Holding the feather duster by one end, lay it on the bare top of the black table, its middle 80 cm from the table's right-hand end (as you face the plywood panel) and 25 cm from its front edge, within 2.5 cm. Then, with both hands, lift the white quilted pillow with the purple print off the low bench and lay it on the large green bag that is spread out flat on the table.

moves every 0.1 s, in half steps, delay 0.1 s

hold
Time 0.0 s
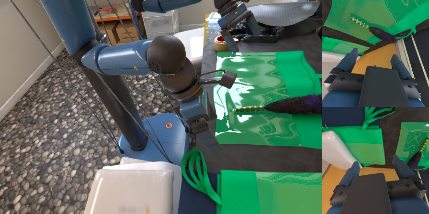C549 R515603312538590477512520597094e429568371 L564605406546576453585478548094e464571466

E500492
E501470
E502444
E503429
E503436
hold
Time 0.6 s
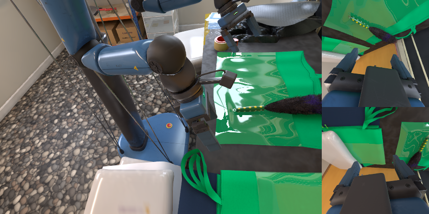C549 R515603312538589477512520597094e429568371 L564605406546576453585478548094e464571466

hold
hold
hold
hold
hold
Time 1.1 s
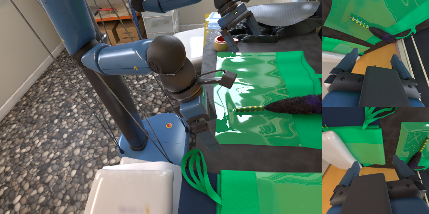C549 R515603312538590477512520597094e429568371 L564605406546576453585478548094e464571466

hold
hold
hold
hold
hold
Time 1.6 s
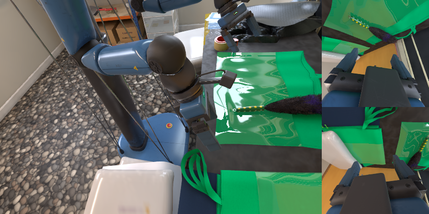C549 R515603312538589477512520597094e429568371 L564605406546576453585478548094e464571466

hold
hold
hold
hold
hold
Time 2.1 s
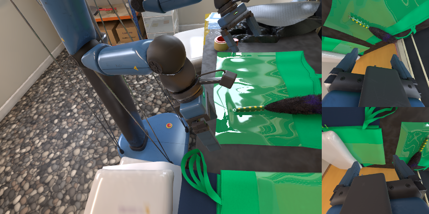C549 R515603312538590477512520597094e429568371 L564605406546576453585478548094e464571466

hold
hold
hold
R500502500 L500502500
R500512500e500514500 L500512500e500514500
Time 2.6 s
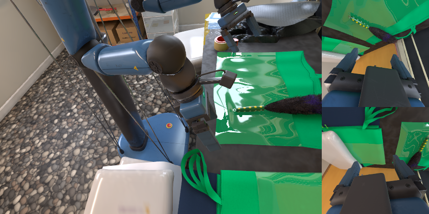C549 R515603312538589477512520597094e429568371 L564605406546576453585478548094e464571466

R500528500e500530500 L500528500e500530500
R500542500e500540500 L500542500e500540500
R500550500e498540501 L500550500e498542501
R500550500e498540501 L500550500e498542501
R500542500e498540501 L500542500e500540500
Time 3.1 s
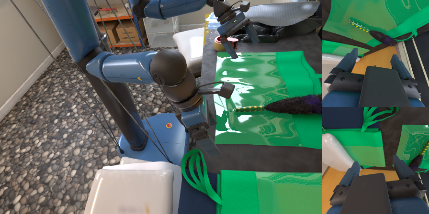C549 R515612312538590477512520597094e429576371 L564614406546576453585478548094e464578466

R500538500e500540500 L500538500e500540500
R498538501e500540500 L500538500e500540500
R498538501e500540500 L500538500e500540500
R500540500e500540500 L500538500e500540500
R500536500e502540499 L500536500e500540500
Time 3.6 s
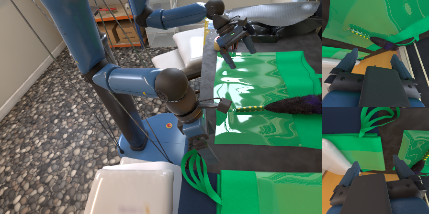C549 R515623312538590477512520597094e429587371 L564626406546576453585478548094e464589466

R500526500e503542498 L500528500e502540499
R500512500e503526498 Le502526499
hold
hold
hold
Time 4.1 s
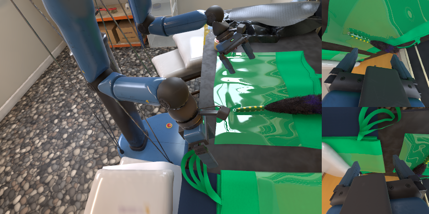C549 R515629312538590477512520597094e429595371 L564631406546576453585478548094e464597466

hold
hold
hold
R512504506492484503500 L503500500504514495500
R524510514486466505495 L506496501507530489500
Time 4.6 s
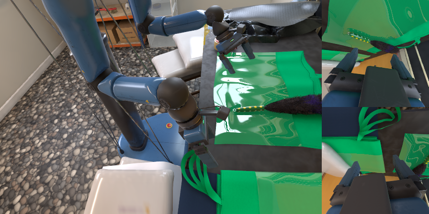C549 R515629312538589477511521597094e429595371 L564632406545576453586477546094e465597465

R532514518483456508500 L508494501509540485500
R536514520480450510492 L508492501509546483500
R538514523477448510500 L510490500510548480500
R538514526479448509496 L511486501507548477500
R536514527479448509500 L510486503506546475500
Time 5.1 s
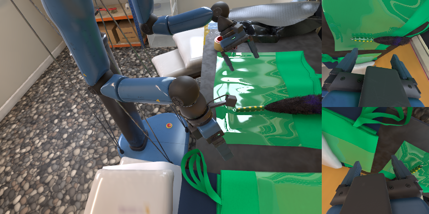C549 R525633318540589478466537586082e431595366 L566629406536573443591460507094e470597464

R536512527479448509497 L512482503505546474500
R535512529479448509500 L512480503502546473500
R536508530478450507497 L511480504501544472500
R536502533478450507500 L511476507500542467500
R533498535478448507497 L511474507499540466500
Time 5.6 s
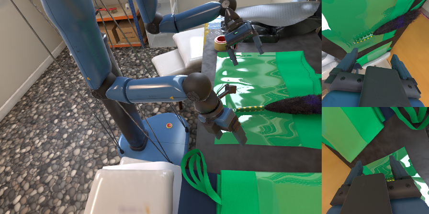C549 R535636326544588480428547550076e435596362 L569624407528567431572438469094e476597463

R531496537479448506500 L512474509499538466500
R532494538479448506497 L510472510497538464500
R534496540476448506500 L510472510497534464500
R532500541476450506497 L509476508498530468500
R530504542476450506500 L506480508498524474500
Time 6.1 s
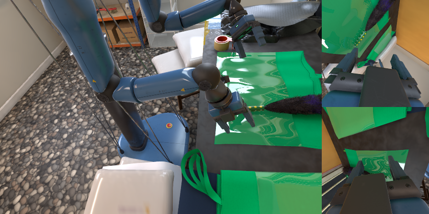C549 R543636335547587483412548504070e438597360 L572617410523557421537420453094e480596463

R529506543476448506497 L506482508496518478500
R526506546475448504500 L504490505497510487500
R526506546475450504496
R524508547477450503500
R522508548477448503497
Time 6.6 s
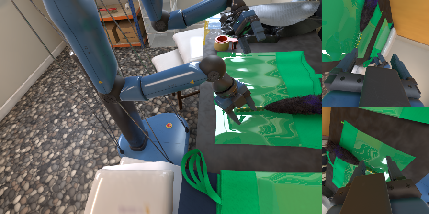C549 R551637348550585486421538451060e442597359 L573614411520552417517415450094e483596464

R522512551474448502500
R521518552474450502497
R517524555476450501500
R516528553476450501500
R514530550476454501500
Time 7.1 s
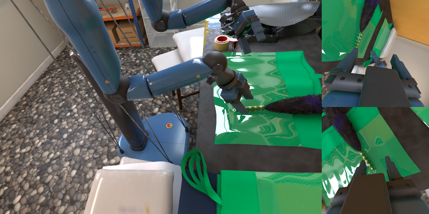C549 R557642362554584491455519413054e446597358 L573614411520552417517415450094e483596464

R514530547478458502496
R511526540483462501500
R507522532487470500500
R505512519493484501500
hold
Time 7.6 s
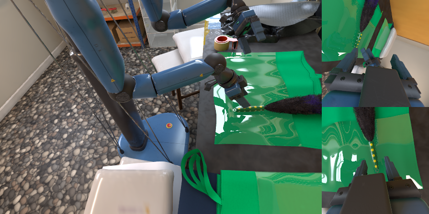C549 R560650374556583496492500400050e450597359 L573614411520552417517415450094e483596464

hold
hold
hold
hold
hold
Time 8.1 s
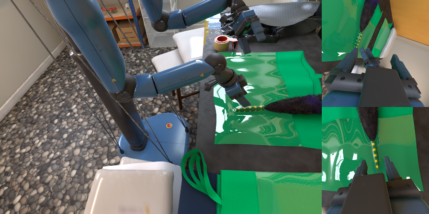C549 R561650374555583496493500400050e450597359 L573614411520552417517415450094e483596464

hold
hold
hold
R506520501
R511542501
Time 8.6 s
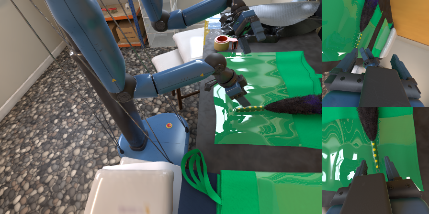C549 R561650374555583496492500400050e450597359 L573614411520552417517415450094e483596464

R514548502
R514548502
R513544500
R512540499
R510530500
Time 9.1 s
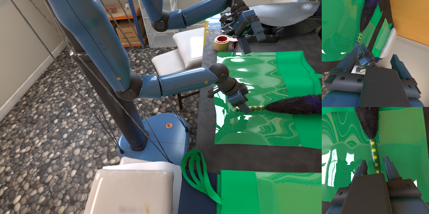C549 R564663375555583496492500400050e456597360 L573614411520552417517415450094e483596464

R507522499
R503512500
hold
R499504498500500500490
R499504498500500500490
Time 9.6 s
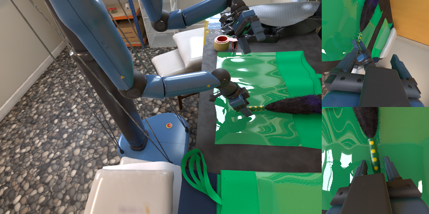C549 R566667375556583496492500400050e458596361 L573614411520552417517415450094e483596464

R498504501500500500490
R498504501500500500490
R497504500500500500490
R499504498501500502490
R499504498500500503490
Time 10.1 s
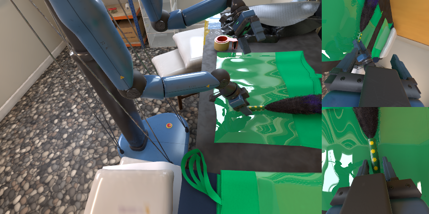C549 R566667375557582496492500400034e458597361 L573614411520552417517415450094e483596464

R498504501498500501490
R498504501500500500490
R499504498501500502490
hold
R497504500498500501490
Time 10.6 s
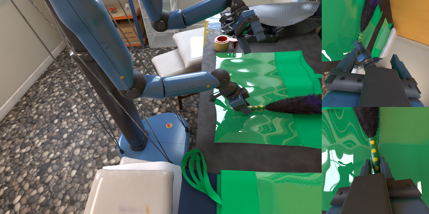C549 R566667375556583496492500400023e458597361 L573614411520552417517415450094e483596464

R497504500498500501490
R499506498500500500490
hold
hold
hold
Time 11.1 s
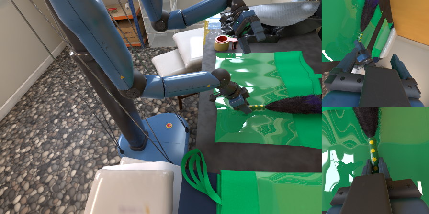C549 R566667375556583496492500400021e458597361 L573614411520552417517415450094e483596464

R497480500
R495452496498500497500
R486428483498502491500
R467424465499502493500
R448444447499504496500
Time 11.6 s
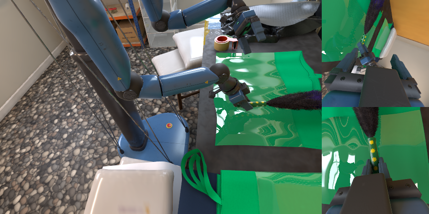C549 R565658373558581495492500400021e453597360 L574614411520552417517415450094e483596464

R436470431499506496500
R427488422500506497500
R426496421499506498500
R427500422499508498500
R427502422500508500500
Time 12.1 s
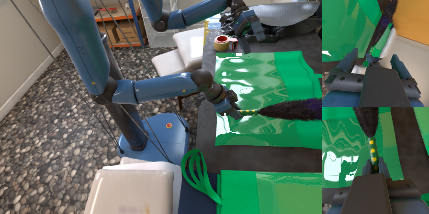C549 R547650355560580493488500401021e432596358 L573614411520552417517415450094e483596464

R428504424500506500500
R431512427498506501500
R439534438498506501500
R456552453500506503500
R474560472499504506500
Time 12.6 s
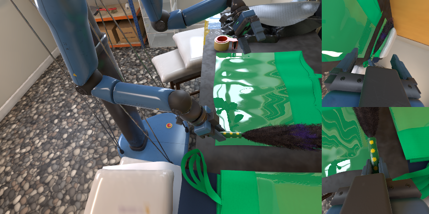C549 R528653335559580490483500402021e420592368 L573614411520552417517415450094e483596464

R487556487499502506500
R496544495500500503500
R497530500501500502500
R498516501
hold
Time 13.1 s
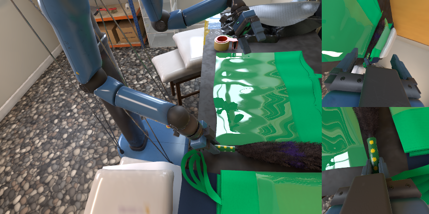C549 R524667331555583489481500402021e423593370 L574614411520552417517415450094e483596464

hold
hold
hold
hold
hold
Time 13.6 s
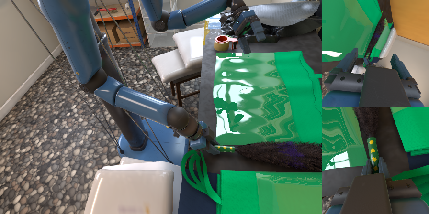C549 R524667331555583489481500402021e423593370 L573614411520552417517415450094e483596464

R500500500500500500519
hold
hold
hold
hold
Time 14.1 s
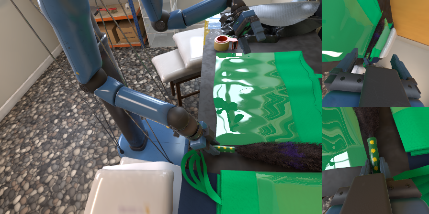C549 R524667331555583489481500402040e423593370 L573614411520552417517415450094e483596464

hold
hold
hold
R496474501 L495500486500506500500
R487444503500500503505 L488502474500510500500
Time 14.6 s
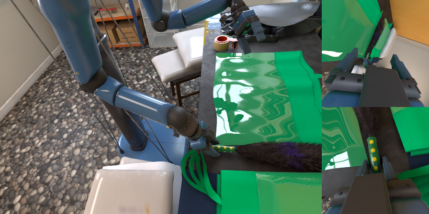C549 R524667331555583489481500402040e423593370 L573614411520552417517415450094e483596464

R474424505502500506500 L484502467500512500500
R463416508504502512539 L483502462500512500500
R444438513511504527500 L481502456500514500500
R428466515515506539535 L479504453498516501500
R423488512513508546500 L479504453498516501500
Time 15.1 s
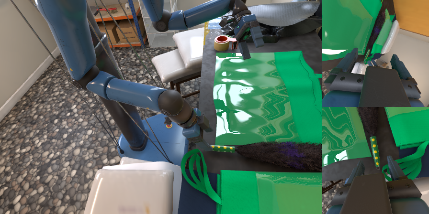C549 R513648334542590493479502402080e417591373 L569615400510552415511415449094e485595461

R423498509511510550500 L477504454498516501500
R425502505504512550500 L474502454500516500500
R427504501498512550500 L474502454499516498500
R428508498492512549500 L474502457497516500500
R426510497487510548500 L474502457498516501500
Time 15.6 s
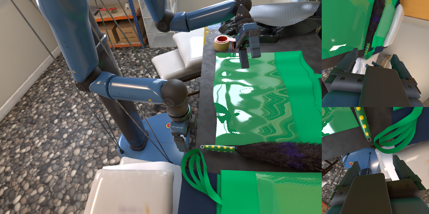C549 R495648335503600495470497405094e420592370 L563616389498552414504414448094e487595459

R428512492480510546500 L471502457500516500500
R431516490473510544500 L470502458500516500500
R435520488468506540500 L470502458498516501500
R437522488464504535500 L468502459498516501500
R439528487462504529500 L468500462498516501500
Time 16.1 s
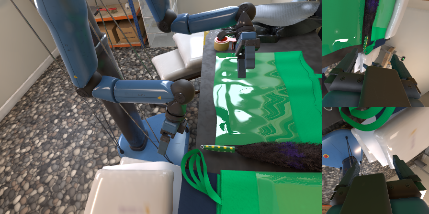C549 R474652333459587473470460414094e420593363 L554617375483550415496414449094e490594455

R442532487460502526500 L469500463498514501500
R445536487456498522500 L469500466500514500500
R449540487455496517500 L470502468500512500500
R449546487454494513500 L472502471498512501500
R453550486455490510500 L478500474498512501500
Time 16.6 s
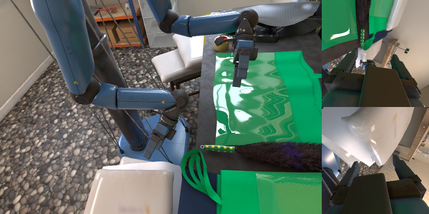C549 R460661329444562445481426435094e420593357 L546617366473550418490414451094e492593452

R457554488454488506500 L480498478500510500500
R461554489457488503500 L480500480500508500500
R465548491463490501500 L482500484498506501500
R471542492469490499500 L486500485498506501500
R478534494476492498500 L487500487500506500500
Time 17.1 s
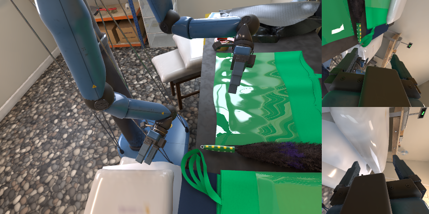C549 R448676326449527418491404474094e438597353 L540617360465549420486413453094e493592448

R482526496482494499500 L489500489500504500500
R488514497
R494504499
R497502500500502500500
R498500501
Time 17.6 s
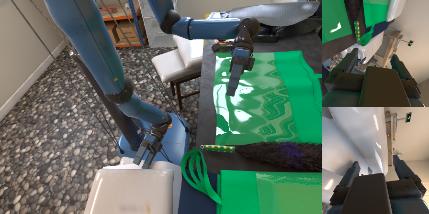C549 R445681325453517413492402485094e446597358 L538617358463549421485413453094e493592448

hold
hold
hold
hold
hold
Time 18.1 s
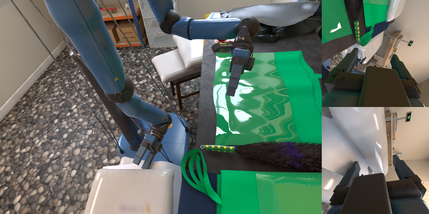C549 R445681325453517414492401485094e447597358 L538617358463549421485413453094e493592448

hold
hold
hold
R500500500
hold
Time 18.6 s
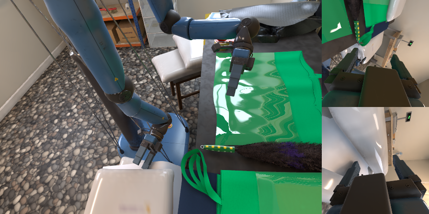C549 R445681325453517414492401485094e447597358 L538617358463549421485413453094e493592448

hold
hold
hold
hold
hold
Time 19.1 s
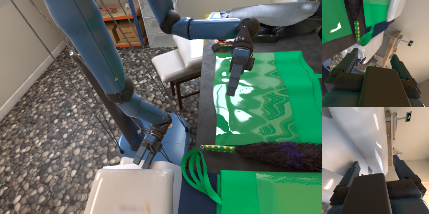C549 R445681325453517414492401485094e447597358 L538617358463549421485413453094e493592448

hold
hold
hold
hold
R499500496500498500500
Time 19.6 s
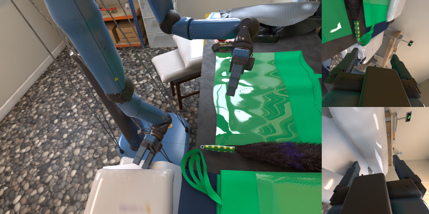C549 R445681325453517414492401485094e447597358 L538617358463549421485413453094e493592448

R496504478500490500500
R491508462500484500500
R486510453500482500500
R486510450500480500500
R489508453500482500500
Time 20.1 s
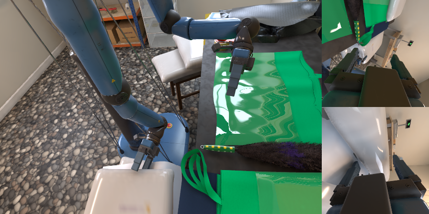C549 R443682318462517409493401485094e444597356 L538617358463549421485413453094e493592448

R487504454500484500500
R488504459500486500500
R489504466500490500460
R490502477500494500460
R493500488498498501460
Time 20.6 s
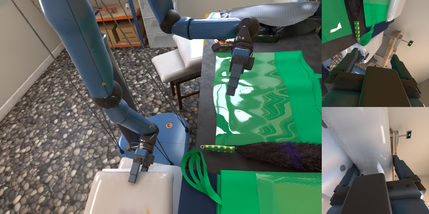C549 R441684307475518405495402483093e436596352 L538617359463549421485413453094e493592448

hold
R496500495498500501490
R498500497500500500490
R499500498500500500490
R497500500500500500490
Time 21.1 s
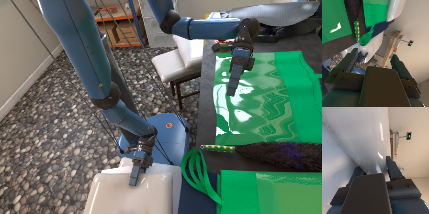C549 R440684306475518405496402483059e436596353 L538617358463549421485413453094e493592448

R498500501500500500490
R500502500500500500490 L499500498
R499502498500500500490
R499500498500502500490
R500500500500502500490
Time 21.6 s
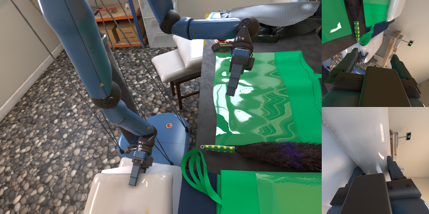C549 R440684306476517404496401483068e437596353 L538617358463549421485413453094e493592448

R498500501500500500490
R498500501500500500490
R499500498500500500490
R499500498500500500490
R499500498501500502490
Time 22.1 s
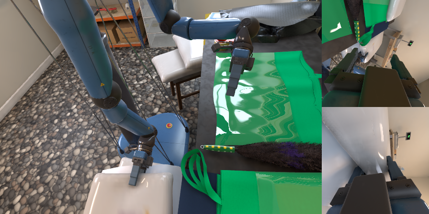C549 R440684306476517404496401484062e437596353 L538617358463549421485413453094e493592448

R499500498500500500490
R497500500500502500490
R498502501500500500490
R500502500500500500490
R500500500500500500490
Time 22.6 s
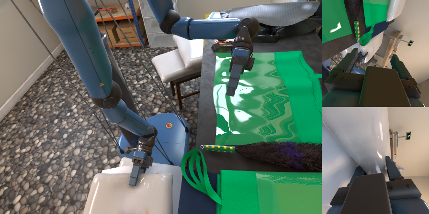C549 R440684306475517405496401484050e437597353 L538617358463549421485413453094e493592448

R497500500501502502490
R499500498501500502490
R499500498500500500490
R499500498500500500490
R499500498500500500490
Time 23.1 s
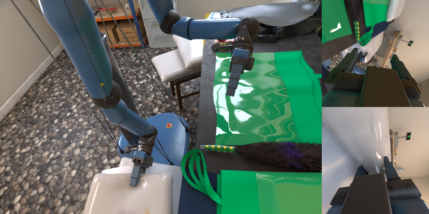C549 R440684306475517405496401484046e437596353 L538617358463549421485413453094e493592448

R497500500500500500490
R498492504506504501490 L491502492501504502500
R499476506511508501490 L478506482503508508500
R498462507512510503490 L468510475504508512500
R499452511515510503490 L457512470505510514500
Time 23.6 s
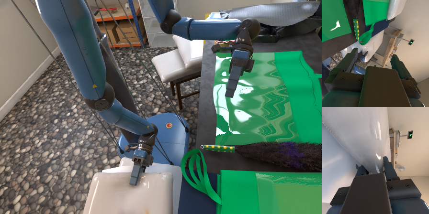C549 R441682307473521406496402479044e429595351 L536618356459549423486413453094e494591446

R501444517518512504490 L454514467505512514500
R502436522521514504500 L450514465505512516500
R504430525524514504490 L442514464508514519500
R505426526526512505490 L436512464509516518500
R506426528526510505490 L433512466509516518500
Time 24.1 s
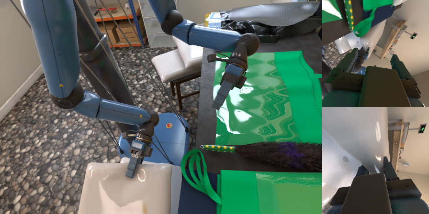C549 R441664312462541417495410457042e403586352 L521622345442545432494415448094e496588438

R506428528526508505500 L431512467510516520500
R511430530528506506500 L431510470510516520500
R513428533529502505490 L434506473511514517500
R513428533531500504490 L437506478509514515500
R513436530528500504490 L442506484508512514500
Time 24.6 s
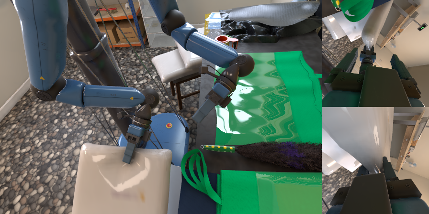C549 R444647320458560432495423436040e395581355 L504625337427540445500419441094e497585430

R512446529522498503500 L449502487509510511500
R511458524520496502500 L457502488507510509500
R508468517517496502500 L464502490506508508500
R505482509 L478502494504504505500
R502492506504500502500
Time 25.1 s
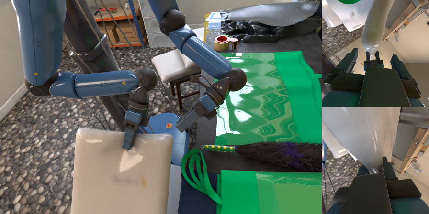C549 R447634326459573445498439421039e392578358 L491626333418535456503424435094e496582423

R501496504501500502500
L501498502500500500500
hold
hold
hold
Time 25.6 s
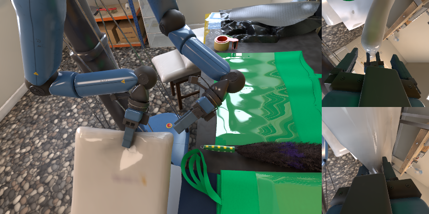C549 R447633327459574446498440420039e392578358 L490626333417535456503425434094e496582422

hold
hold
hold
hold
hold
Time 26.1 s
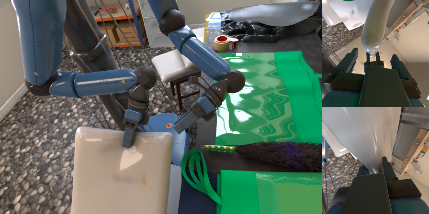C549 R447633327459574446498440420039e392578358 L490626333417535456503425434094e496582422

hold
L481514492503496498500
L463530485506492495500
L455536484511492494500
L454536483511490494500
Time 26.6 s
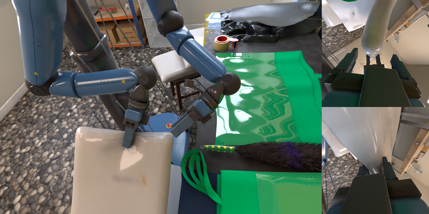C549 R447633327459574446498440420039e392578358 L485631331419538455503427432094e492583423

L456534483508490494500
L461532485508492494500
R501498502 L470526488506494495500
L477518490505494496500
L486508495
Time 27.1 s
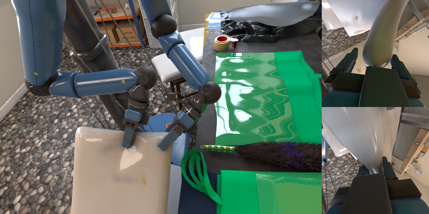C549 R447633327459574446498440420039e392578358 L474639326425546452505432427094e486585423

L497502500
hold
L501500502500500500460
L500498500500500500460
L500498500500500500460
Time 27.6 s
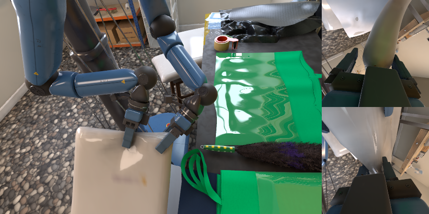C549 R447633327459574446498440420039e392578358 L473640326426547452505433426094e486585423

L498500501500500500460
L500500503500500500460
L500500503500500500490
L498502504501500502490
L498502504501502502490
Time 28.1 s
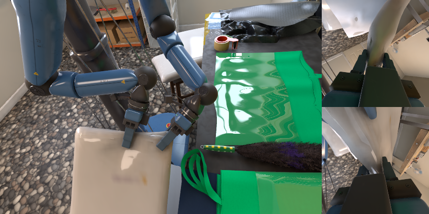C549 R447633327459574446498440420039e392578358 L473639326426546451506432427043e486585423

L498502504502502499490
L497502502502502499490
L498500501500502500490
L498500501500502500490
L498502504500500500490
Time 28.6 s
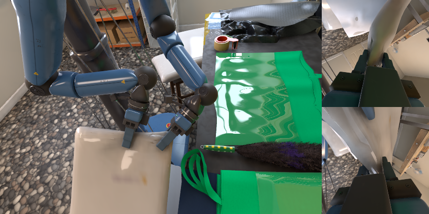C549 R447633327459574446498441420039e392578358 L473639326426546452506433426040e486585423

L498502504500500500490
L497500502500502500490
L498500501502502499490
L498502504502502499490
L498502504500502500490
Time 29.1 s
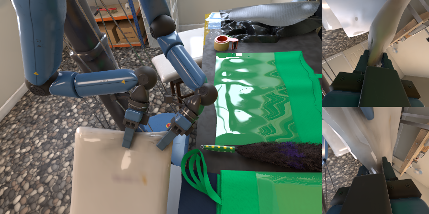C549 R447633327459574446498441420039e392578358 L473639326426546451506433426038e486585423

L498502504500502500490
L497500502502502499490
L497502502502502499490
L498502504500502500490
R498492501500500500500 L495496504500504503490
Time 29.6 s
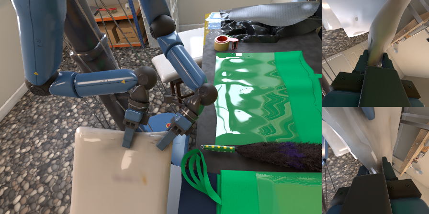C549 R447633327459574446498441420039e392578358 L473640326426546452506433426040e486585423

R497484502500498497500 L489492506501508507490
R496474501500494497500 L485482504500512513490
R496466498499492498500 L484474502498514520490
R497450487497490502500 L484462495495512526490
R502436470495486509500 L485448484492508529490
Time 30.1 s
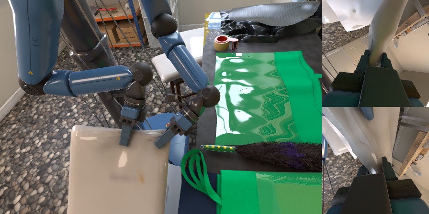C549 R445629327462575445501441419039e388576357 L471636326419538456508432427035e488582419

R510424454487486515500 L492436471486502528490
R517414441482488522500 L501430459482496526490
R521410433477492526500 L509426450480492523500
R526406432472496526500 L513422449479490519500
R526404436470500526500 L516418452481490515490
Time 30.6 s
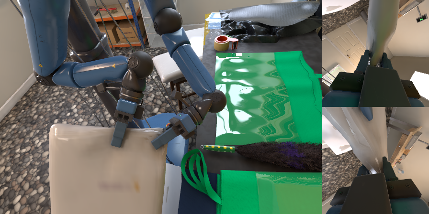C549 R447609314457562435518435426039e395580371 L472619316414512450527428436035e493574409

R525400445468502525500 L517414454479492512490
R524398456466506521500 L516410459475496510490
R521398466462510517500 L516410465472498506500
R518404478460510514500 L513414475470500503500
R515412493457508510500 L511420484467502500500
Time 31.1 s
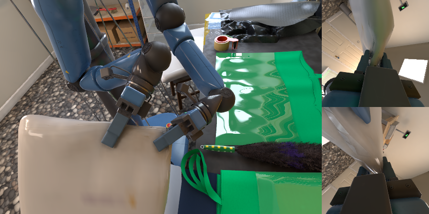C549 R454582300444533424529422444039e418592368 L478595302419493442540420455034e495567403

R514422505457506503500 L511428494465502497500
R513430510456506499500 L512432499464500493500
R515442513458502498500 L515440503463496491500
R519454515458496495500 L519450508464494490500
R523466513461490492500 L524462512466492489500
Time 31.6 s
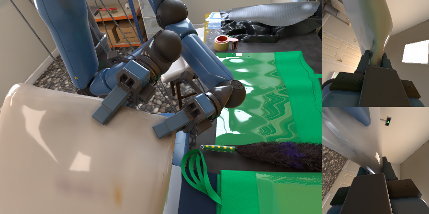C549 R457566302440511420526409468039e421593364 L482578299420480444537410479034e497565401

R526478510465486491500 L529474511469488489500
R529486508469484493500 L530482512473486488500
R528492506472484494500 L528490514477486487500
R525496506477484493500 L525494513481486489500
R522498506481484495500 L523496513484488489500
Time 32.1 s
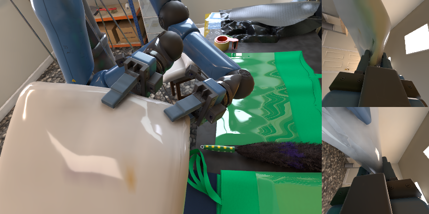C549 R465563305452495412518402495039e417592359 L490571302425474440528404506034e498570407

R515496503485490497500 L515498509488492491500
L505500506
R503494500 L500500503496498498500
R501494502
hold
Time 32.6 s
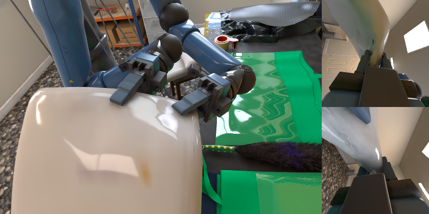C549 R467563305457492410515401501039e416592359 L493571303427473437525404513034e498572409

hold
hold
hold
hold
hold
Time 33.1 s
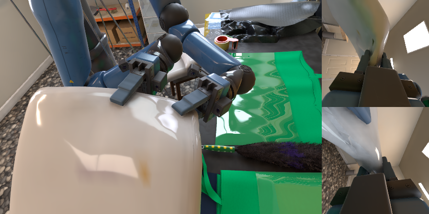C549 R467563305457492410515401501039e416592359 L493571303428473437525404513034e498572409

hold
hold
hold
hold
hold
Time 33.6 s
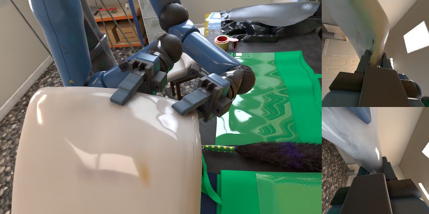C549 R467563305457492410515401501039e416592359 L493571303428473437525404513034e498572409

hold
hold
hold
hold
hold
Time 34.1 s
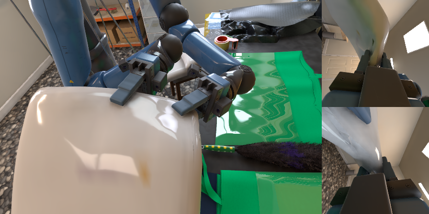C549 R467563305457492410515401501039e416592359 L493571303428473437525404513034e498572409

hold
hold
hold
hold
hold
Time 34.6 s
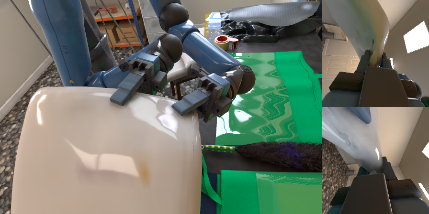C549 R467563305457492410515401501039e416592359 L493571303428473437525404513034e498572409

hold
hold
hold
hold
hold
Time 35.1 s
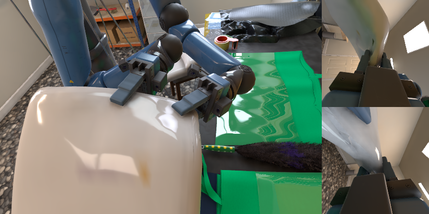C549 R467563305457492410515401501039e416592359 L493571303428473437525404513034e498572409

hold
hold
hold
hold
hold
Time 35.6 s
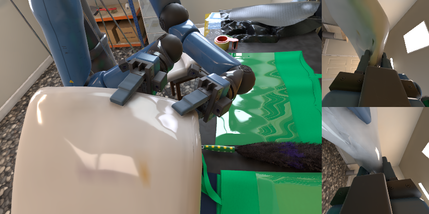C549 R467563305457492410515401501039e416592359 L493571303428473437525404513034e498572409

hold
hold
R512498503486492498500 L510502510491494495500
R526502508481482495500 L524502517484486489500
R537504512477474493500 L535502526480478488500
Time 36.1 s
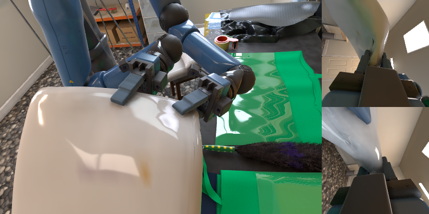C549 R468564305459491409514401503039e416592358 L494571303429472436524404515034e498572410

R544504514474470492500 L543500532477474487500
R546504520474468492500 L546502540477470487500
R547504524475466494500 L546502543477468487500
R551504529475466494500 L546504550477468490500
R551506533475466494500 L547506554478468492500
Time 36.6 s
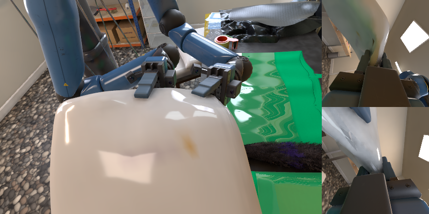C549 R480566309483477404503403522039e411590352 L506572312443467425509407535034e495582422

R552508541475466494500 L548508562480466490500
R552512543477466493500 L547512567481464489500
R554516549481464492500 L546516573483464488500
R553520552483464491500 L545520577486464488500
R556524555483464491500 L544524580489462489500
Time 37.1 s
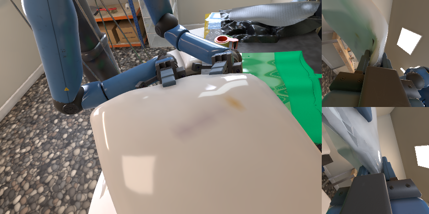C549 R494571320512463408487407535038e413589345 L519575329466457416490413549034e488591439

R557526557484462492500 L544526582489460489500
R558526561487462493500 L545528587489460489500
R559526563488462491500 L543528588491460489500
R562526566488464491500 L543530591493460491500
R561528569488462491500 L542532594493462491500
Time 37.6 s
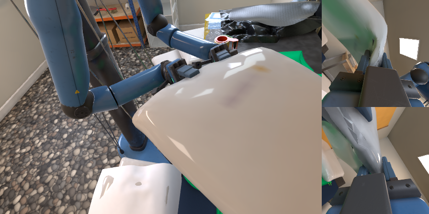C549 R512581337542454422467412534038e422592342 L533583354496452413465419547034e474597458

R562530573489462493500 L542532594495460491500
R563530575489462493500 L541532595495460491500
R563530578492462493500 L539534596497460492500
R563532581494460495500 L539536596498460494500
R564534582493460498500 L539538596501462494500
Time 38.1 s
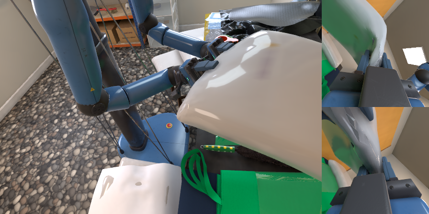C549 R528590355562449440454415524038e430595346 L543592377521449417449422535034e465597466

R565536584494462499500 L539542596503462498500
R565540584497462502500 L540546593504462502500
R564544582496464505500 L537550590505466506500
R553542568498470507500 L531548575506472508500
R539536553498476507500 L523542556506478508500
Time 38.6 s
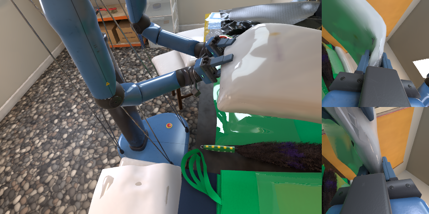C549 R548604380583454469453412506038e442597354 L554605405550453428444418514034e455596467

R526530540498482507500 L517538538506484508500
R516526528498486507500 L511532527505488509500
R510522520498490507500 L505528519506490508500
R507520515499492506500 L501528514506492508500
R505524516501492507500 L499532516507492509500
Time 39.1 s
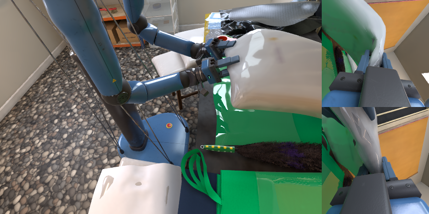C549 R554613388591464480463407499038e444597356 L557614414563461433452413506034e453596467

R502530516500490510500 L497536515508492514500
R495542514504490518500 L488548514512492521500
R490554513507490525500 L480558510514494527500
R483558508508490529500 L475560507513494530500
R480558503507490532500 L471558502513496533500
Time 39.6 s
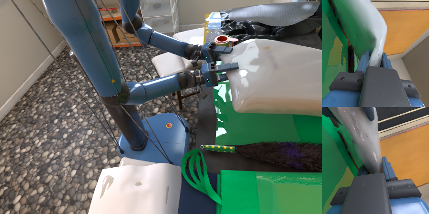C549 R554626392598483487482402493039e443597355 L555626418573478435470405498034e446595468

R477558500507492532500 L469558496513498536500
R475558497506494534500 L469560493511498537500
R475558494504496535500 L470562491507500535500
R478554492503496533500 L473560488506502534500
R483548491501496527500 L476556488503500530500
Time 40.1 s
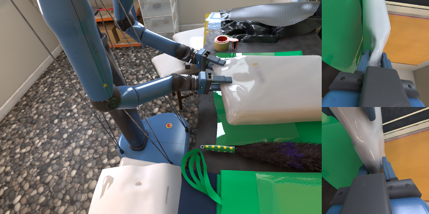C549 R548643392598517493516402487039e437596349 L547642418577508437503400491034e438592472

R487542493500496523500 L481550489501500524500
R488534494499496518500 L486542488500502520500
R491524495501498514500 L490532490501502514500
R495512496502498509500
L496508495
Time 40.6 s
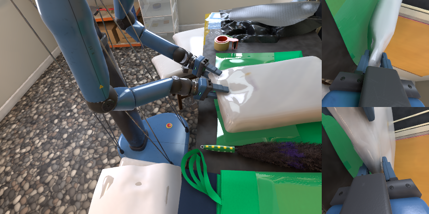C549 R545654390593536496535407489038e434596348 L543654416575524438524403491034e439592475

R497500500
L498504494501502502500
hold
L499504496
hold
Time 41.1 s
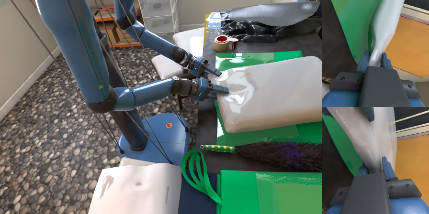C549 R544655390593536496536407489038e434596348 L543654416575524438524403492034e439592475

R499500498502500503540 L499504496501502502540
R499500498502500503540 L499504496501502502540
R499500498501500502540 L499502496503502500540
R497500500503500500533 L499502496503502500540
R499500498 L500502497501502502530
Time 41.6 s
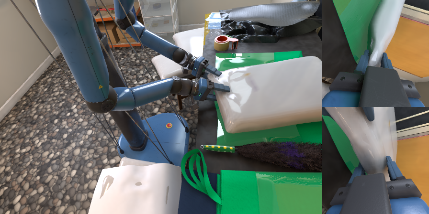C549 R545655390593537496536407489067e434596348 L543654416574525438525403491050e439592475

hold
R499498498
hold
hold
hold
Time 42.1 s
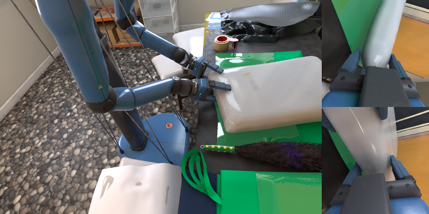C549 R544655390593537497536408488080e434596348 L543655416574525437525404491080e439592475

R491498495500500503500 L492496499500502500500
R473494485499498508500 L472492496501506502500
R454492477498496514500 L452488497500512503500
R439488471498494517500 L438484498500516503500
R437480468499494518500 L434476500501516504500
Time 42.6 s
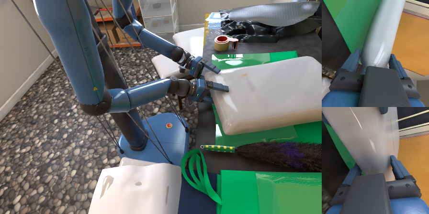C549 R539654387591542498542410490081e429594344 L537653415570526434526404489080e435590476

R441468467499496518500 L440464504499512506500
R453454468499500518506 L455454510499506506507
R466444473498506517500 L473444514501500507500
R477438477498508514511 L485436517499494508511
R484438479500508513500 L490436520498492507500
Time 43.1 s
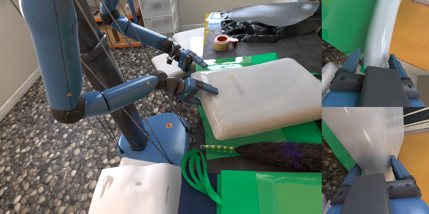C549 R525644378582557498557418491081e414588335 L523642417563530429530406486080e420583477

R487444480500508510512 L492444519499492506504
R491452485499506508500 L493454513501494504500
R493466491499504506500 L496466508500496503500
R498484494 L501484504
L501496502
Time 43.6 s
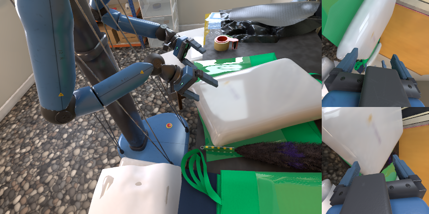C549 R522630374576564493563424488094e410586334 L521629421566534433536407489094e411577477

hold
hold
hold
hold
hold
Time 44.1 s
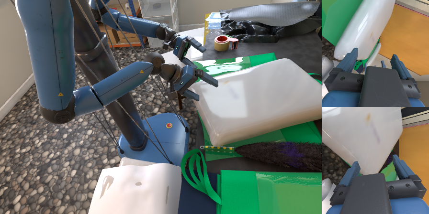C549 R522630374576564493563424488094e410586334 L521628421566534433536407489094e411577476

hold
hold
hold
hold
hold
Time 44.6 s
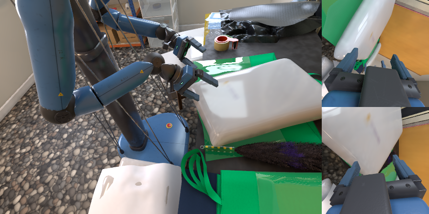C549 R522630374576564493563424488094e410586334 L521628421566534433536407489094e411577476

hold
hold
hold
hold
hold
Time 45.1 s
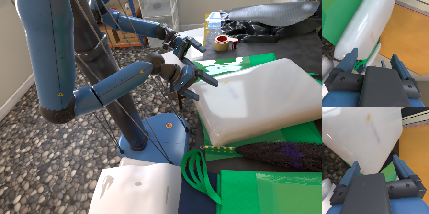C549 R522630374576564493563424488094e410586334 L521628421566534433536407489094e411577476

hold
hold
hold
hold
hold
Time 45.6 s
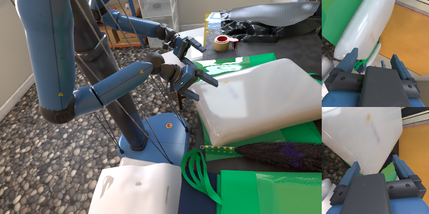C549 R522630374576564493563424488094e410586334 L521628421566534433536407489094e411577476

hold
hold
hold
hold
hold
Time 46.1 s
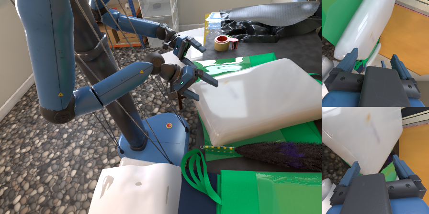C549 R522630374576564493563424488094e410586334 L521628421566534433536407489094e411577476

hold
hold
hold
hold
hold
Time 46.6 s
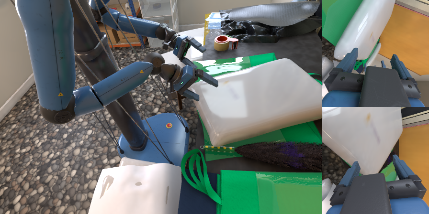C549 R522630374576564493563424488094e410586334 L521628421566534433536407489094e411577476

hold
hold
hold
hold
hold
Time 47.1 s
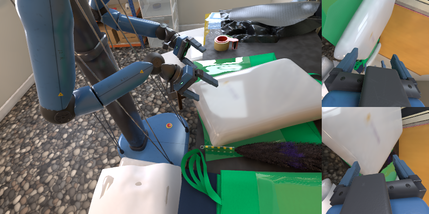C549 R522630374576564493563424488094e410586334 L521628421566534433536407489094e411577476

hold
hold
hold
hold
R486508498516514505500
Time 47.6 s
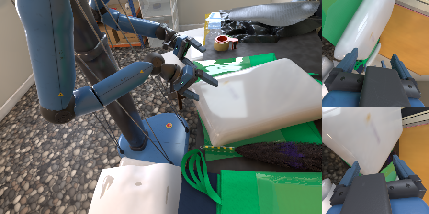C549 R522630374576564493563424488094e410586334 L521628421566534433536407489094e411577476

R474516495532528508500
R468520495536532510500
R466522496539532511500
R466520496539534511500
R468520497539534511500
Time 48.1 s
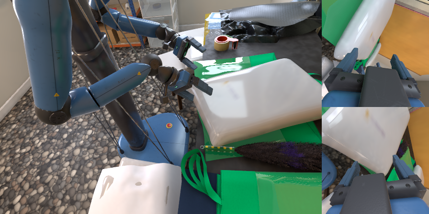C549 R514635372569572495561438450094e407583332 L521628421566534433536407489094e411577476

R468520497539532511500
R468520497540532509500
R466520499540534509500
R466522499539534511500
R469524496539532511500
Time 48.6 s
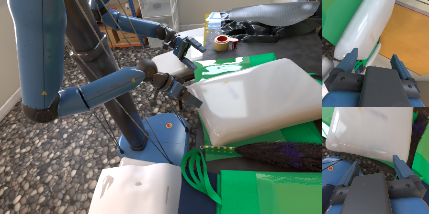C549 R506640372562579501545466418094e401580333 L521628421566534433536407489094e411577476

R473530498539532511500
R486548501532528508500
R501564504525520506500
R518564506514510505500
R528556506
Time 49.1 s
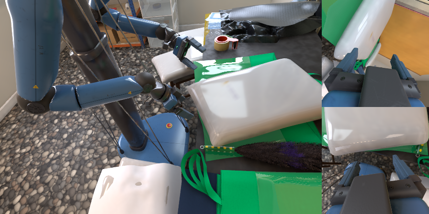C549 R502653372556582511521499402094e397581343 L521628421566534433536407489094e411577476

R533540507500500500500
R535522509
R532508515500502500500
R528502519500506500500
R527500522500506500500
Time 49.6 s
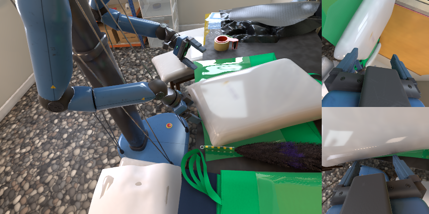C549 R511661375556582511519500402094e407586344 L521628421566534433536407489094e411577476

R528498523500506500500
R528498523500506500500
R526500523500506500500
R528500523500508500500
R528500523500506500500
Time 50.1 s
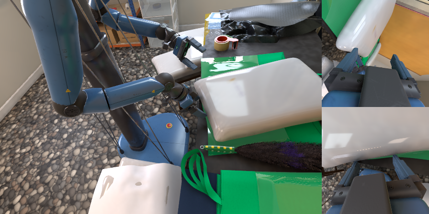C549 R518661381557582507513500401094e417590343 L521628421566534433536407489094e411577476

R527500522500506500500
R527498522500506500500
R528498523500506500500
R527500522500506500500
R523500520500506500500
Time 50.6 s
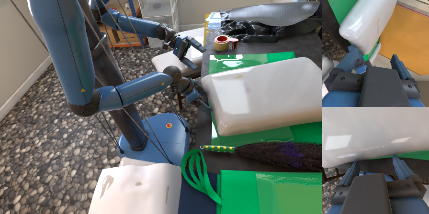C549 R525661387557582504507500400094e426594345 L521628421566534433536407489094e411577476

R521500517
R513500510500502500500
hold
hold
hold
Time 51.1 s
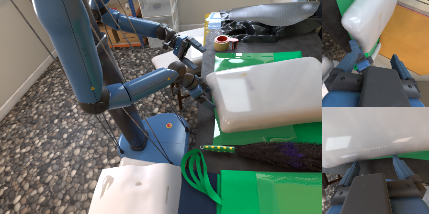C549 R529661390557582502504500400094e429595347 L521628421566534433536407489094e411577476

R479492499
R459482496
R451464490
R458444485
R470434481
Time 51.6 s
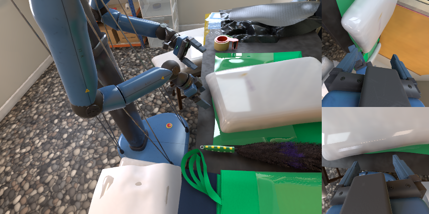C549 R522656389557582502504500400094e424593342 L521628421566534433536407489094e411577476

R481432479
R487434480
R489440483
R492452486
R493462488
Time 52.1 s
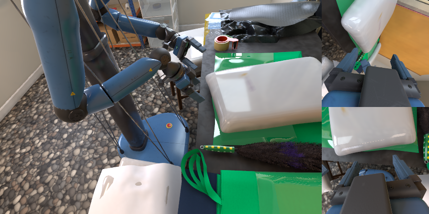C549 R516638384557582502504500400094e416589337 L521628421566534433536407489094e411577476

R495480494
R499494498
hold
hold
hold
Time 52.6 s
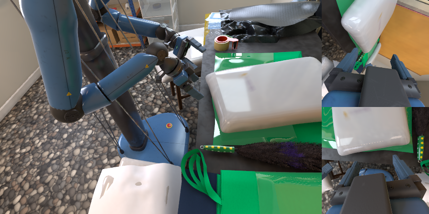C549 R515633382557582502504500400094e415588336 L521628421566534433536407489094e411577476

hold
hold
hold
hold
hold
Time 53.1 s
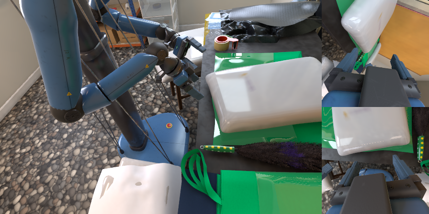C549 R515633383557582502504500400094e415588336 L521628421566534433536407489094e411577476

hold
hold
hold
hold
hold
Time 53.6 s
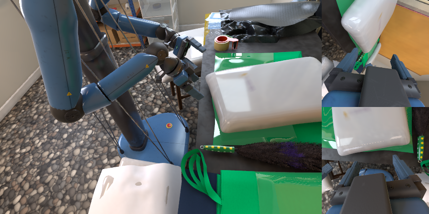C549 R515633383557582502504500400094e415588336 L521628421566534433536407489094e411577476

hold
hold
hold
hold
hold
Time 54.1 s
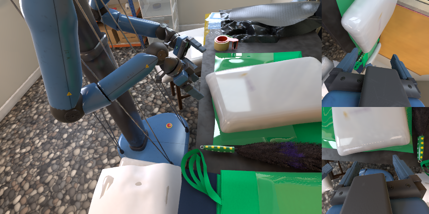C549 R515633383557582502504500400094e415588336 L521628421566534433536407489094e411577476

hold
hold
hold
hold
hold
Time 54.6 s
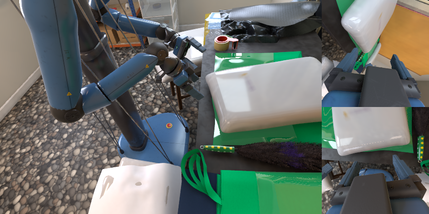C549 R515633383557582502504500400094e415588336 L521628421566534433536407489094e411577476

hold
hold
hold
hold
hold
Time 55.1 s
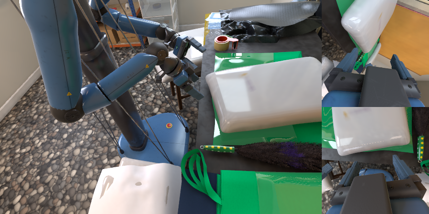C549 R515633383557582502504500400094e415588336 L521628421566534433536407489094e411577476

hold
hold
hold
hold
hold
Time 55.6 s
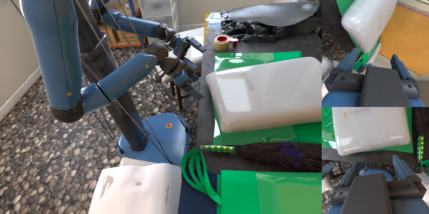C549 R515633383557582502504500400094e415588336 L521628421566534433536407489094e411577476

done
